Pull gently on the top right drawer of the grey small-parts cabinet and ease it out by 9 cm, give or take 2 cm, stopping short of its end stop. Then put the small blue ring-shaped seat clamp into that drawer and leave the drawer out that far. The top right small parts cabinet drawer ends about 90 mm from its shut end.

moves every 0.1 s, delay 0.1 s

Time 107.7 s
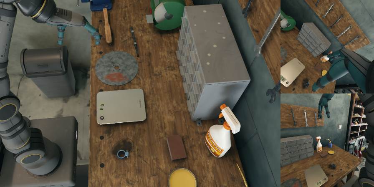C559 R456625369500600500600500509080t513490603i518589604m503590605e403644331

R501500499
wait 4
R514509501501500493500t500503501i500497501m500497500e484499484
R526520503501500486500t500509501i500491501m500491500e470499473
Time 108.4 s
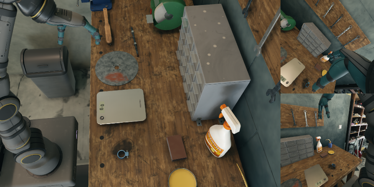C559 R456625369500600500600500509080t513490603i518589604m503590605e403644331

R537530504502500480500t500512501i500489501m500488500
R542535503503500477500t500512500i500488500m500488500
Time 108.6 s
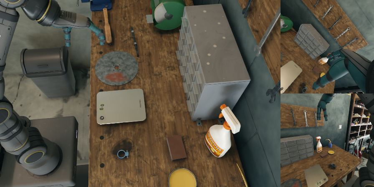C559 R461629371509600500599491509076t513495605i518583606m503584605e399644328

R544537505503500476500t500511500i500490500m500488500
R545537506503499475500t500511500i500489500m500488500
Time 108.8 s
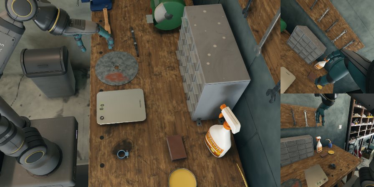C559 R469635371522598502597478509061t513502605i518576605m503577605e393644322

R545537506503500475500t500513500i500489500m500488500
R545537506503500475500t500512500i500489500m500488500
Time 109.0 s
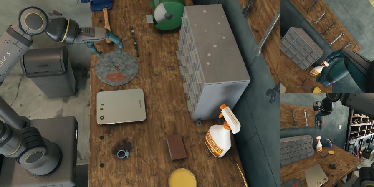C559 R477641372536593503593464508048t513509605i518569606m503569605e388645319

R545537506502500475500t500511500i500488500m500488500
R544537507502499475500t500510500i500494500m500495500
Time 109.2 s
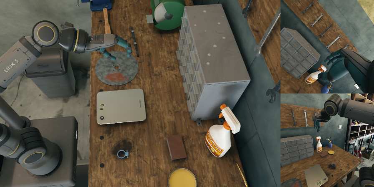C559 R483645373545589504589454507037t513514605i518564606m503564605e385646318

R543537507502499476500t500503500i500494500m500495500e498499518
R542537506502499477500t500504500m500497500e505497522
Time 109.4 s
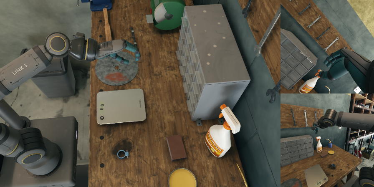C559 R492652374561579505579439507024t513521605i518558606m503558605e383646319

R541537506502499478500t500503499i500495499m500497499e517495522
R540537506502499479500t500501500i500498500m500499500
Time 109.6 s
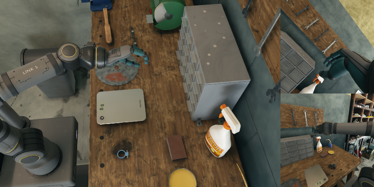C559 R498657375569573506572431506022t513522605i518556606m503557605e383646322

R541536507502499478500t500503499i500497499m500498499
R542535507503499477500t500500501i500501500m500499500
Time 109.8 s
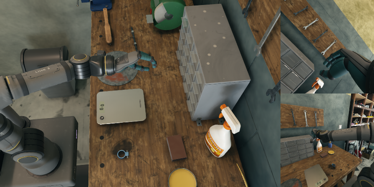C559 R507664376579562506561421505018t513524604i518554605m504555605e387645326

R544535508503498475500t500501500
R545536509503498475500t500499500
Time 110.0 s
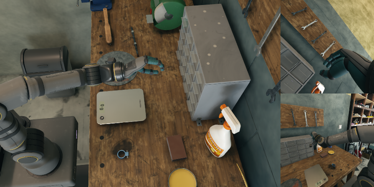C559 R512669377584554506553416505017t513524604i518553605m504554605e396644328

R545537509503498475500
R546538508503499475500
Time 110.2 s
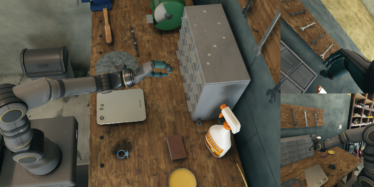C559 R522676379592538508538407504017t513524604i518555605m504554605e409645331

R544537506503500476500e578540523
R541535504502500478500e562544534
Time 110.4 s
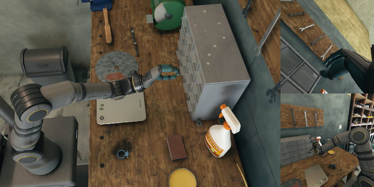C559 R527680380596528509528404502018t513524604i518555605m504554605e424649334

R531526504501499482500e540538535
R517515503
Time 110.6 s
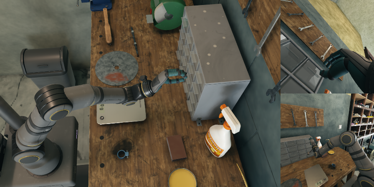C559 R537687381599512509512401500018t513524604i518555605m504554605e436656338

hold
R501500499
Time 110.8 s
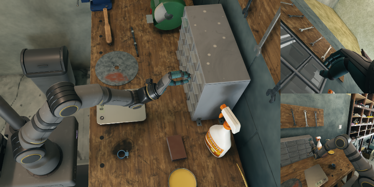C559 R539690382599506510506400501018t513524604i518555605m504554605e440662344

hold
hold
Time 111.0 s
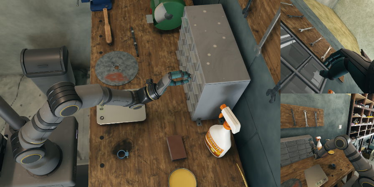C559 R539690382599505510505400501018t513524604i518555605m504554605e441662344

R508499500
R515498500
R520498501
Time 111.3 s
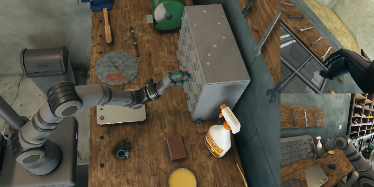C559 R540690382599505510505400501018t513524604i518555605m504554605e441662344

R519499501t500502500i500498500m500498500
R517499501t500505500i500496500m500496500
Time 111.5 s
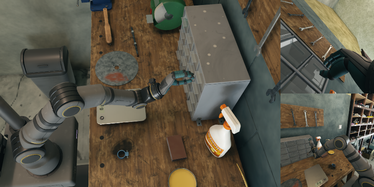C559 R543689382599505510505400501018t513524604i518555605m504554605e442664345

R514499501i500496500m500496500
R509499500t500504500i500495500m500496500
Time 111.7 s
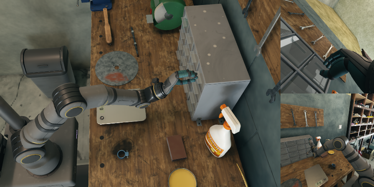C559 R546689383599505510505400501015t513525604i518553605m504553605e444666345

Rt500504500i500495500m500496500
R501500499t500504500i500495500m500496500
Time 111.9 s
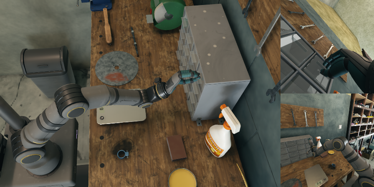C559 R548689383599505510505400501010t513528604i518551605m504550605e445667345

Rt500504500i500495500m500495500
Rt500504500i500495500m500495500
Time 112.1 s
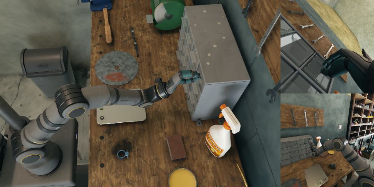C559 R548689383599505510505400501005t513530604i518548605m504548605e445667345

Rt500504500i500495500m500495500
Rt500502499i500498499m500500499
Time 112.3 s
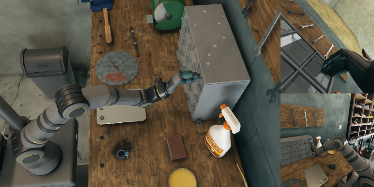C559 R549689383599505510505400501001t513532605i518545606m504545605e445667345

Rt501507498i499496498m500499499
Rt501511496i499494497m500498498
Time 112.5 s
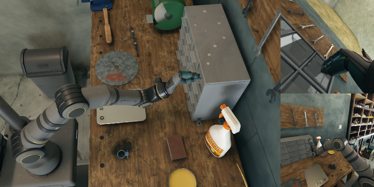C559 R548689383599505510505400501000t513532605i518545606m503545606e445667345

R501500499t501511496i499495497e499500504
R502500498i500495497
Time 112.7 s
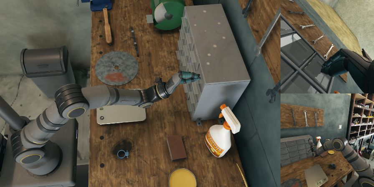C559 R548689383599505510505400501000t513532605i517543606m503545605e445667345

Ri500495497
Ri500495497
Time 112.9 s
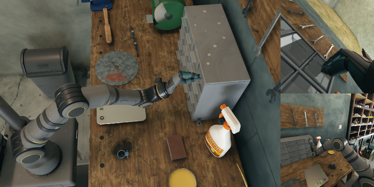C559 R548689383599505510505400501000t513532604i517543606m503544605e445667346

R501500498500501500500i500495497
Ri500495497
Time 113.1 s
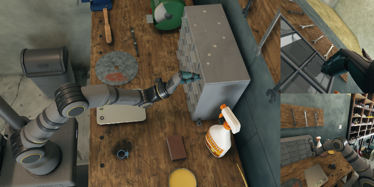C559 R549689383599505510505400501000t513532604i518543606m503544605e445667346

Ri500495497
R499500498i499495497
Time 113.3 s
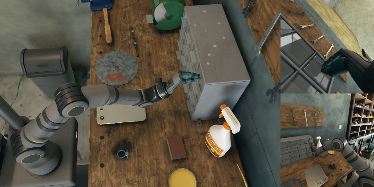C559 R548689383599505510505400501000t513532604i518543606m503544605e445667346

R495500498
R488500497
R481500496
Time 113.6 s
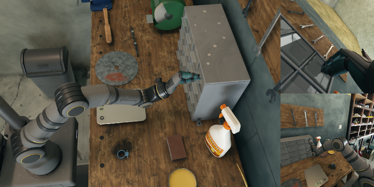C559 R548689383599505510505400501000t513532604i518543606m503544605e445667346

R476500496
R473500496
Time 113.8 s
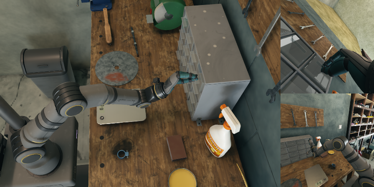C559 R546689383599505510505400501000t513532604i517543606m503544605e443665346

R472500496
R472500496
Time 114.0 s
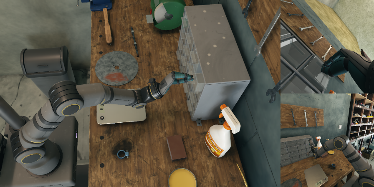C559 R541689382599505510505400501000t513532604i517543606m503544605e441663345

R472500495
R473500495
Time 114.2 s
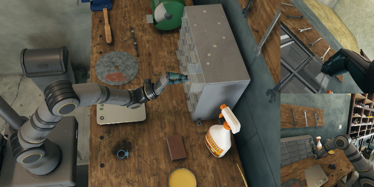C559 R536689382599505510505400501000t513532604i517543606m503544605e439660345

R475500496
R479500496
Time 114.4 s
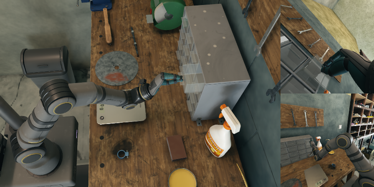C559 R531689381599505510505400501000t513532604i517543606m503544605e436658344

R484500497t500505498i500498499m500499499
Rt500501500i500501500m500499500
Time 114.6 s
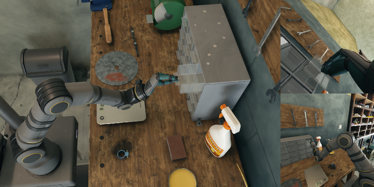C559 R528689381599505510505400501000t513532604i517543606m503544605e434657344

R496500498t500499500m500501500
R499500498t500498500i500502501m500502500
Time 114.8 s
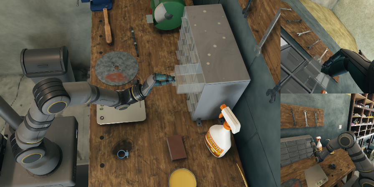C559 R525689381599505510505400501000t513532604i517544606m503545605e433656343

Rt500498500i500503501m500503500
Rt500497500i500503501m500503500
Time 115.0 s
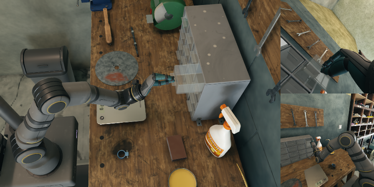C559 R525689381599505510505400501001t513531605i517544606m503545605e433656343

Rt500492500i500513499m500508500
Rt500494500i500509499
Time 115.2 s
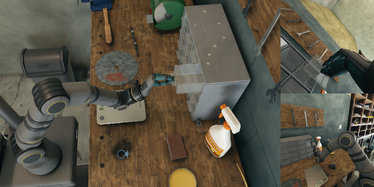C559 R525689380599505509505400501004t513530605i517546607m503547605e433656343

Rt500496500i500510500
Ri500503500
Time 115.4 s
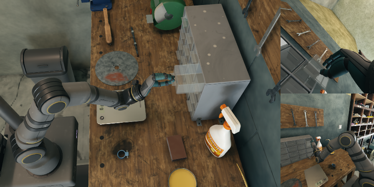C559 R525689380599505509505400501012t513526605i517550607m503551605e433656343

R500499500
Ri500498499
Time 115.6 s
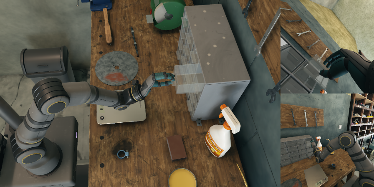C559 R525689380599505509505400501019t513524605i517556606m503554605e433656343

hold
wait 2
R486500497
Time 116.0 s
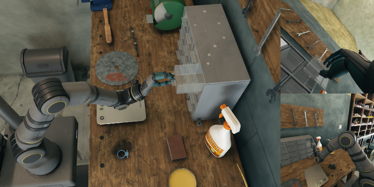C559 R525689381599505510505400501018t513524605i517554605m503554605e433656343

R474501495501501501500
R466505490505505505500
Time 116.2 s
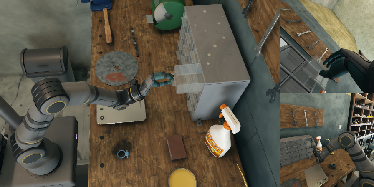C559 R523689380599506510505400501018t513524605i517554605m503554605e432655343

R470510485508509509500
R477515482511512513500
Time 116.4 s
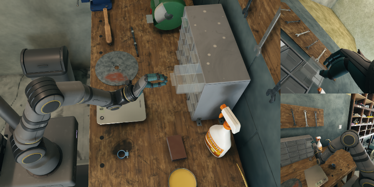C559 R517690379599508507508400498018t513524605i517554605m503554605e429653342

R482517480512514514500
R484518480512515515500
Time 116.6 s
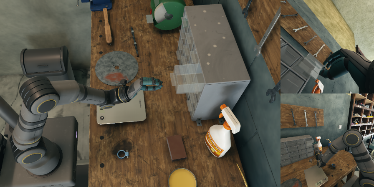C559 R513693375599515501515402491018t513524605i517554605m503554605e426652342

R485518480512515515500
R485518480512514515500
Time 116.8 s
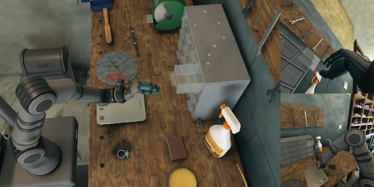C559 R511696373598522495521403484018t513524605i517554605m503554605e424651341

R486518480512514515500
R486517480512515515500
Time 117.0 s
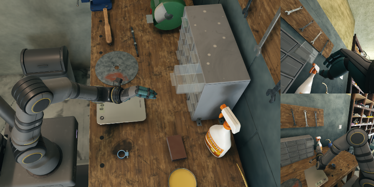C559 R507700368594533488529408474018t513524605i517554605m503554605e422650341

R486518480512515515500
R486517479512515515500
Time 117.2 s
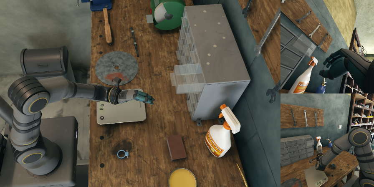C559 R505703365589542483534413465018t513524605i517554605m503554605e421649340

R487518479513514515500
R487517479513514515500
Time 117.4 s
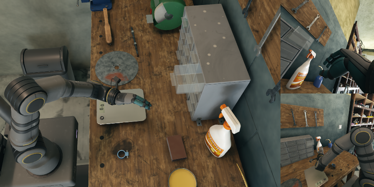C559 R503706362585548480537417458018t513524605i517554605m503554605e419648339

R487518479513514515500
R486517479512515515500
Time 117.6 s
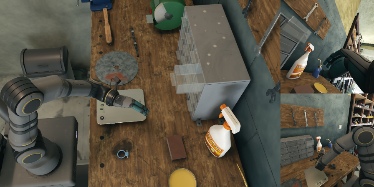C559 R500710358577559477541426446018t513524605i517554605m503554605e417647338

R487518478512515515500
R487517479512515515500
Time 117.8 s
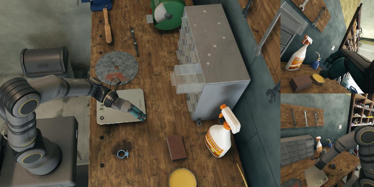C559 R497713354570567475542434438018t513524605i517554605m503554605e415647337

R487518479512514515500
R487518479512514515500
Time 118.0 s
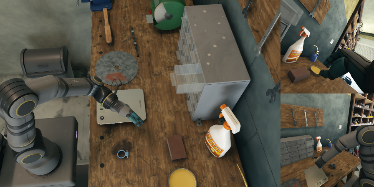C559 R494717351561575474541442430018t513524605i517554605m503554605e414646336

R487518478512514515500
R487518478512515516500
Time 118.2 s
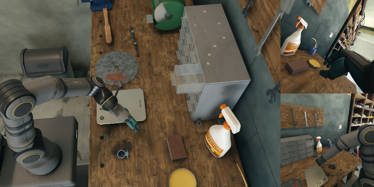C559 R492719348555580475541448425018t513524605i517554605m503554605e413646335

R487518477512515516500
R487518478512514515500
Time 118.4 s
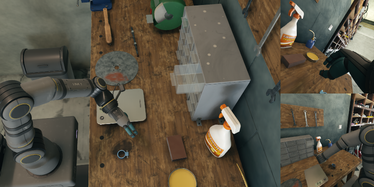C559 R489723344543587477537460416018t513524605i517554605m503554605e412645334

R487518477513514515500
R487518478513514515500
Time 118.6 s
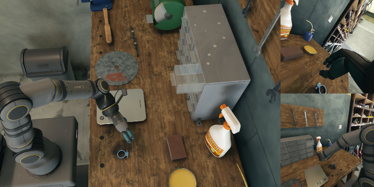C559 R487727340533592480533469411018t513524605i517554605m503554605e411645333

R488519477513514515500
R488519477512514515500
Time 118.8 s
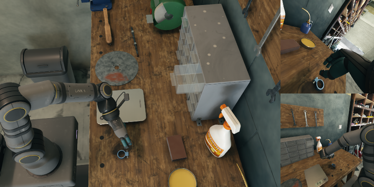C559 R484729338526595484529476407018t513524605i517554605m503554605e411645332

R487519477512514515500
R488518479511513514500
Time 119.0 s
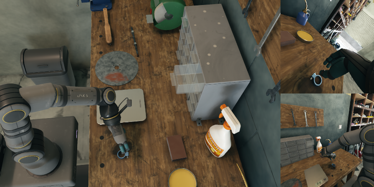C559 R481733333514599490521488403018t513524605i517554605m503554605e411645331

R490515482510512512500
R494510488506508508500
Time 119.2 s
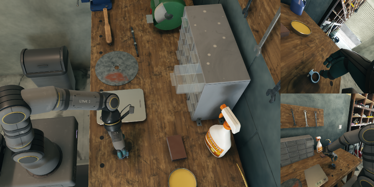C559 R479736330505600496515496401018t513524605i517554605m503554605e412645330

hold
R499501498
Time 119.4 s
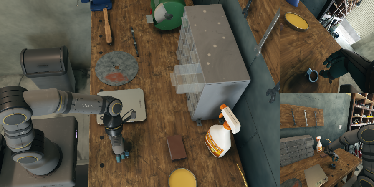C559 R478738328501600500510499401018t513524605i517554605m503554605e413645330

hold
hold
R500512498
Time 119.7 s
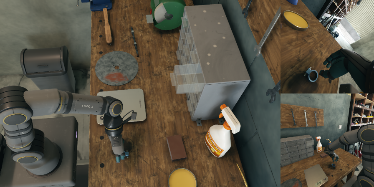C559 R477738328500600500509500400018t513524605i517554605m503554605e414645330

R501523497
R501530497
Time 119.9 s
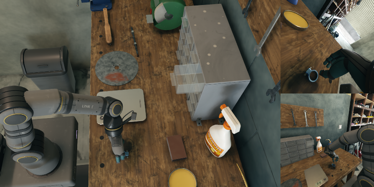C559 R477740328500600500509500400018t513524605i517554605m503554605e414645330

R501528498t500503500i500497500m500498501
R501523499t500506500i500495500m500496501
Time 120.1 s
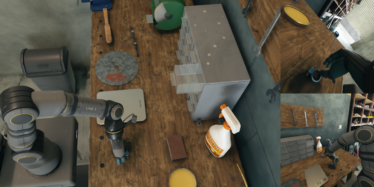C559 R478744327500600500509500400018t513524605i517554605m503554605e417646330

R500519500i500495500m500496500
R500512500t500505500i500494500m500494500
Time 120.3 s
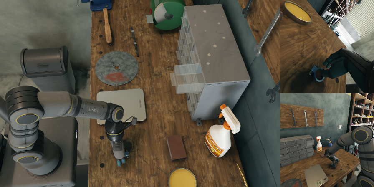C559 R478749327500600500509500400012t513527605i517551606m503552606e420647331

Rt500505500i500494500m500494500
R500502499t499505500i500494500m500495500
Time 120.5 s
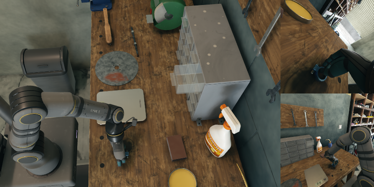C559 R478751327500600500509500400006t513530605i517548606m503549606e422648332

Rt499505500i500494500m500494500
Rt500505500
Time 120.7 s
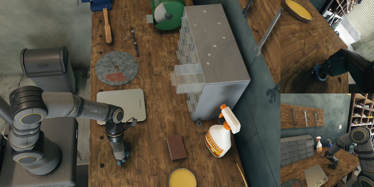C559 R478752327500600500509500400001t513532605i518545606m503546606e422648332

Rt501505498i500496498m500498499
Rt502510496i499493497m501498498
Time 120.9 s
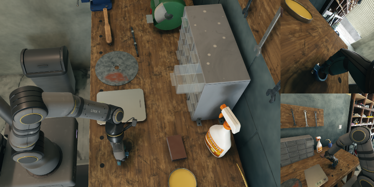C559 R478752327500600500509500400000t512532605i518544606m503544606e422648332

R501497500t502515493i499492496m501497497
R501485500i499493497
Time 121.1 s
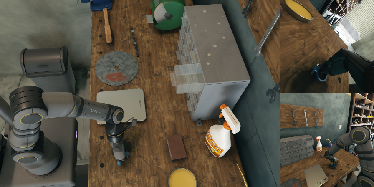C559 R478752327500600500509500400000t512532605i518542605m503544605e422648332

R503471502500498500500t503517494i500492497m500496499
R508457507500493499500
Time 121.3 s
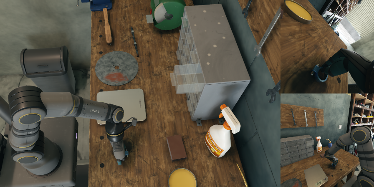C559 R478749327500600500509500400000t512533604i517541605m504543604e422648331

R515450513499486499500
R521448518499481498500
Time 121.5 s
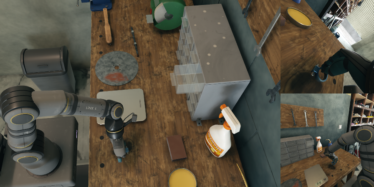C559 R479742328501600500514500401000t512533605i518541605m504543605e417646331

R525449521498478498500
R527450522498477498500
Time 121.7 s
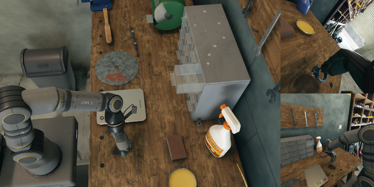C559 R483733332502600499525499403000t512533605i519541605m504543606e413645330

R527451523498476498500
R527451523498476498500
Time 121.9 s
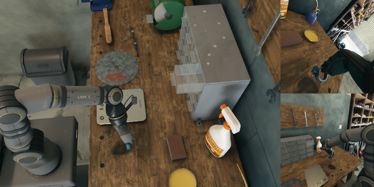C559 R487725336503600498538497407000t512533605i519541605m504543606e410644330

R527451523498476497500
R527451523498476497500
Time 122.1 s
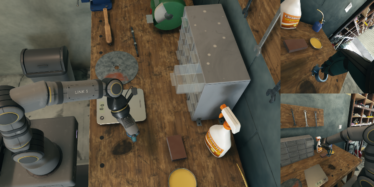C559 R491718339504600498547496412000t512533605i519541605m504543606e408644329

R527451523498476497500
R527452523498476498500
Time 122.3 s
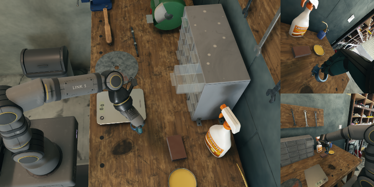C559 R496708344506600497562494422000t512533605i519541605m504543606e407644329

R527452523498476498500
R527452523499476498500t504516494m500495497
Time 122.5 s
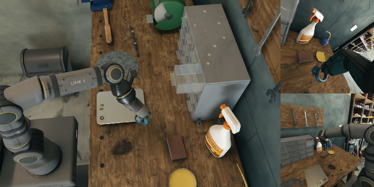C559 R500702346508600497570492429000t512533605i519541605m504543606e407644329

R526451522499475497500
R527451522499475497500
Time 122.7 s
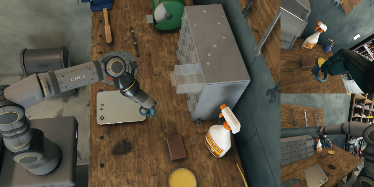C559 R504694351509600497579491439000t512533605i519541605m504543606e408644330

R527452523498476497500
R530458525498476497500
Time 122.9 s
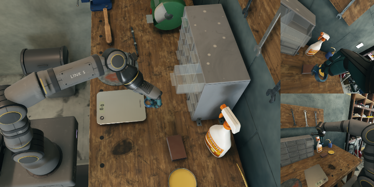C559 R510683355511599498588489455000t513533605i519541605m503543605e409644330

R533464528498476497500
R539475533498476497500
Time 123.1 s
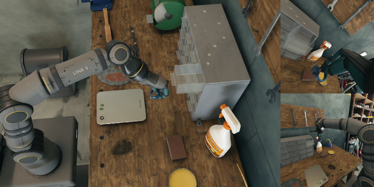C559 R515676360513599498594487467000t513533605i519541605m503543605e413645331

R544485538498476498500
R548496543499477498500t505517494
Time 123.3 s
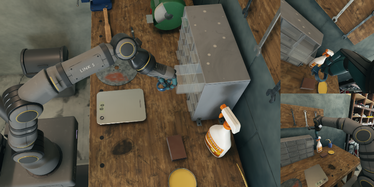C559 R521672366515599499597486481000t513533605i519541605m503543605e419647332

R549504544499478498500
R543512536499482497500
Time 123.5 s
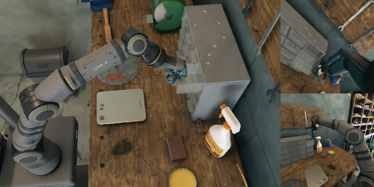C559 R529671373515599500599485495000t513533605i519541605m503543605e428651335

R534518526499487498500
R520514514500493498500
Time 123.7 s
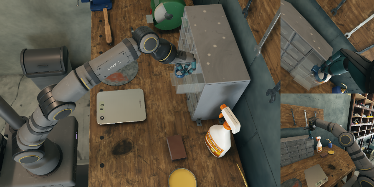C559 R535673378516599501599484503000t513533605i519542605m503542605e437657339

R510508506
hold
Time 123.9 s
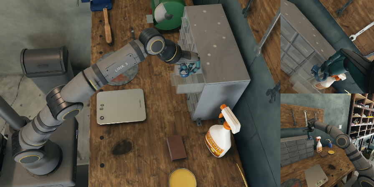C559 R540676382517599501598483509000t513533605i519542605m503542605e441662341

hold
Rt504517493i498491496m501497498
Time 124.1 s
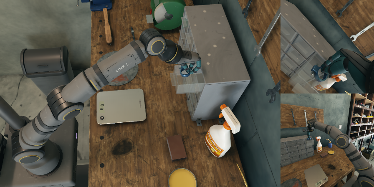C559 R540677382517598501598483509000t513533605i519542605m503542605e442662341

R500501499
R500509499500500501500
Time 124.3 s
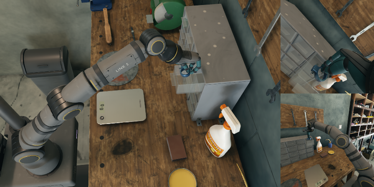C559 R540677382517598501598482509000t513533605i519542605m503543605e442662341

R501518499500500502500
R502526499500500503500
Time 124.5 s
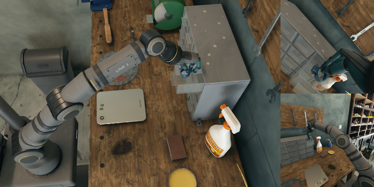C559 R540678382517599501598483509000t513533605i519542605m504543605e442662341

R502528499500500503500
R502528499
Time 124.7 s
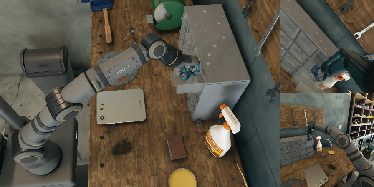C559 R541683382515599501598485509000t513533605i518542605m504543605e441661341

R501526499500500502500
R501521499500500502500
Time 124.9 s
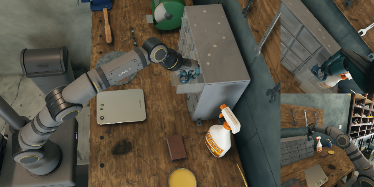C559 R541688382514599501599486509000t513533605i518542605m504543605e441661340

R501517499t503513495i499494497m500498499
R501510499t501504499i499498500m500499500
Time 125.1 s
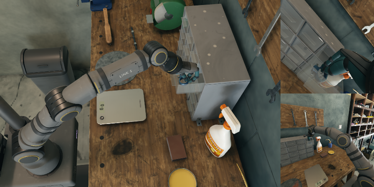C559 R541691382513599501599487509000t513533605i518542605m504543605e441661340

R501506499t500499500i500501500m500501500
Rt500499500i500502501m500501500
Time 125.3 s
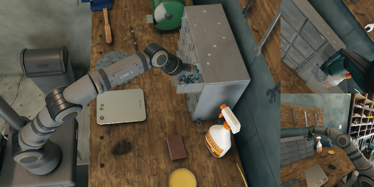C559 R541693382512599501599488509000t513532605i518542605m504543605e441661340

Rt500499500i500502501m500502500
Rt501499500i500503501m500503500
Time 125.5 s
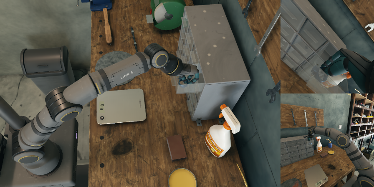C559 R541694382512599501599488509000t513530605i518542606m504544605e441661340

Rt501495499i500507500m500506500
Rt500494499i500511500m500507500
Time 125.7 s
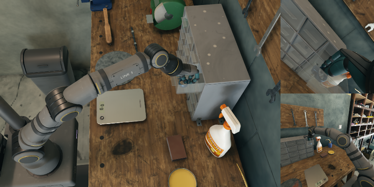C559 R541694382512599501599488509002t513530605i518544606m504545605e441661340

Rt500496499i500508499
R499494499t499499500
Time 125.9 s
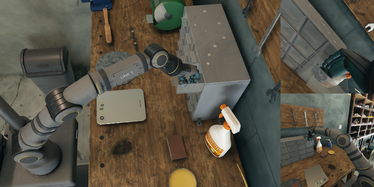C559 R541694382512599501599488509011t513526605i518550606m504550605e441661340

R497484499500500499500
R495472499500500498500i499500500
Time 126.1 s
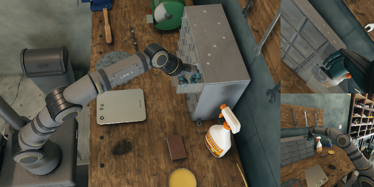C559 R541693382512599501599488509014t513526604i518553605m504552605e441661340

R494462499501500497500
R493458498501500497500
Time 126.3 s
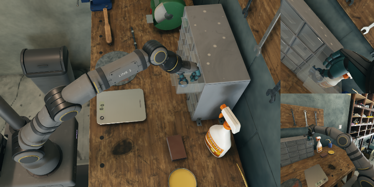C559 R540688382514599501599486509014t513526605i518553605m504552605e441660340

R491455498500500496500
R484455497500500497500t500495500i500505500m499506500
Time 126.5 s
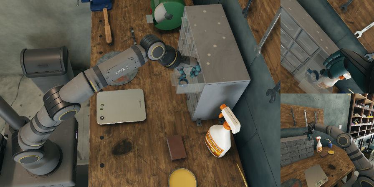C559 R539681382516599502598484509013t512526605i517552605m504552605e440660340

R472455496t500489500i500511500m499511500
R463459495500500499500t500485500i500515500m500514500
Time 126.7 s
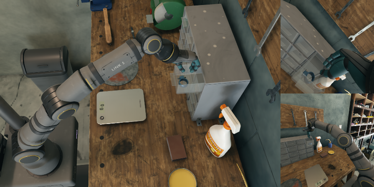C559 R537673382518598502598482509018t512524605i517555605m504555605e439659340

R460464495m500511500
R467474496m500507500
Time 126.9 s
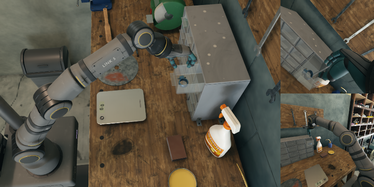C559 R530666381518598502598482509036t512515605i517564606m503563605e435656339

R481485498
hold
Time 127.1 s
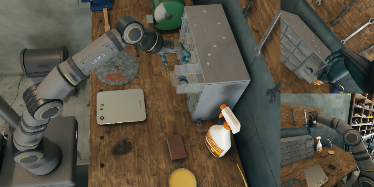C559 R524662381519598502598481509044t512511605i517568605m503567605e430652337

R499499499
hold
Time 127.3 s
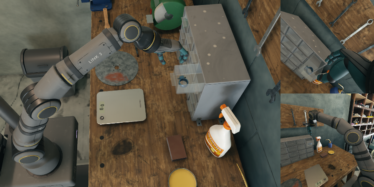C559 R523661381518598502598482509044t512511605i517568605m503568605e428652337

hold
hold
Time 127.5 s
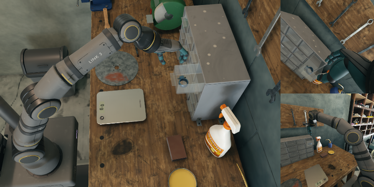C559 R523661381518598502598482509045t512511605i517568605m503568605e428651337

hold
hold
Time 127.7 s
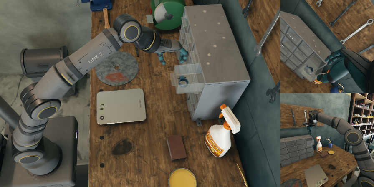C559 R523661381518598502598482509045t512511605i517568605m503568605e428651337

hold
hold
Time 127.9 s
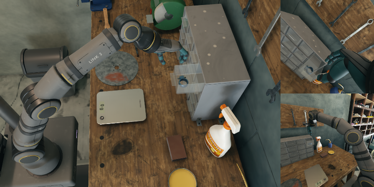C559 R523661381518598501598482509045t512511605i517568605m503568605e428651337

hold
hold
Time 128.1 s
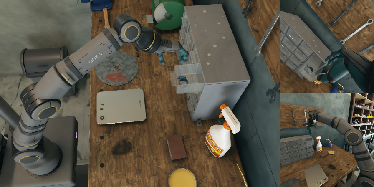C559 R523661381518598501598482509045t512511605i517568605m503568605e428651337

done
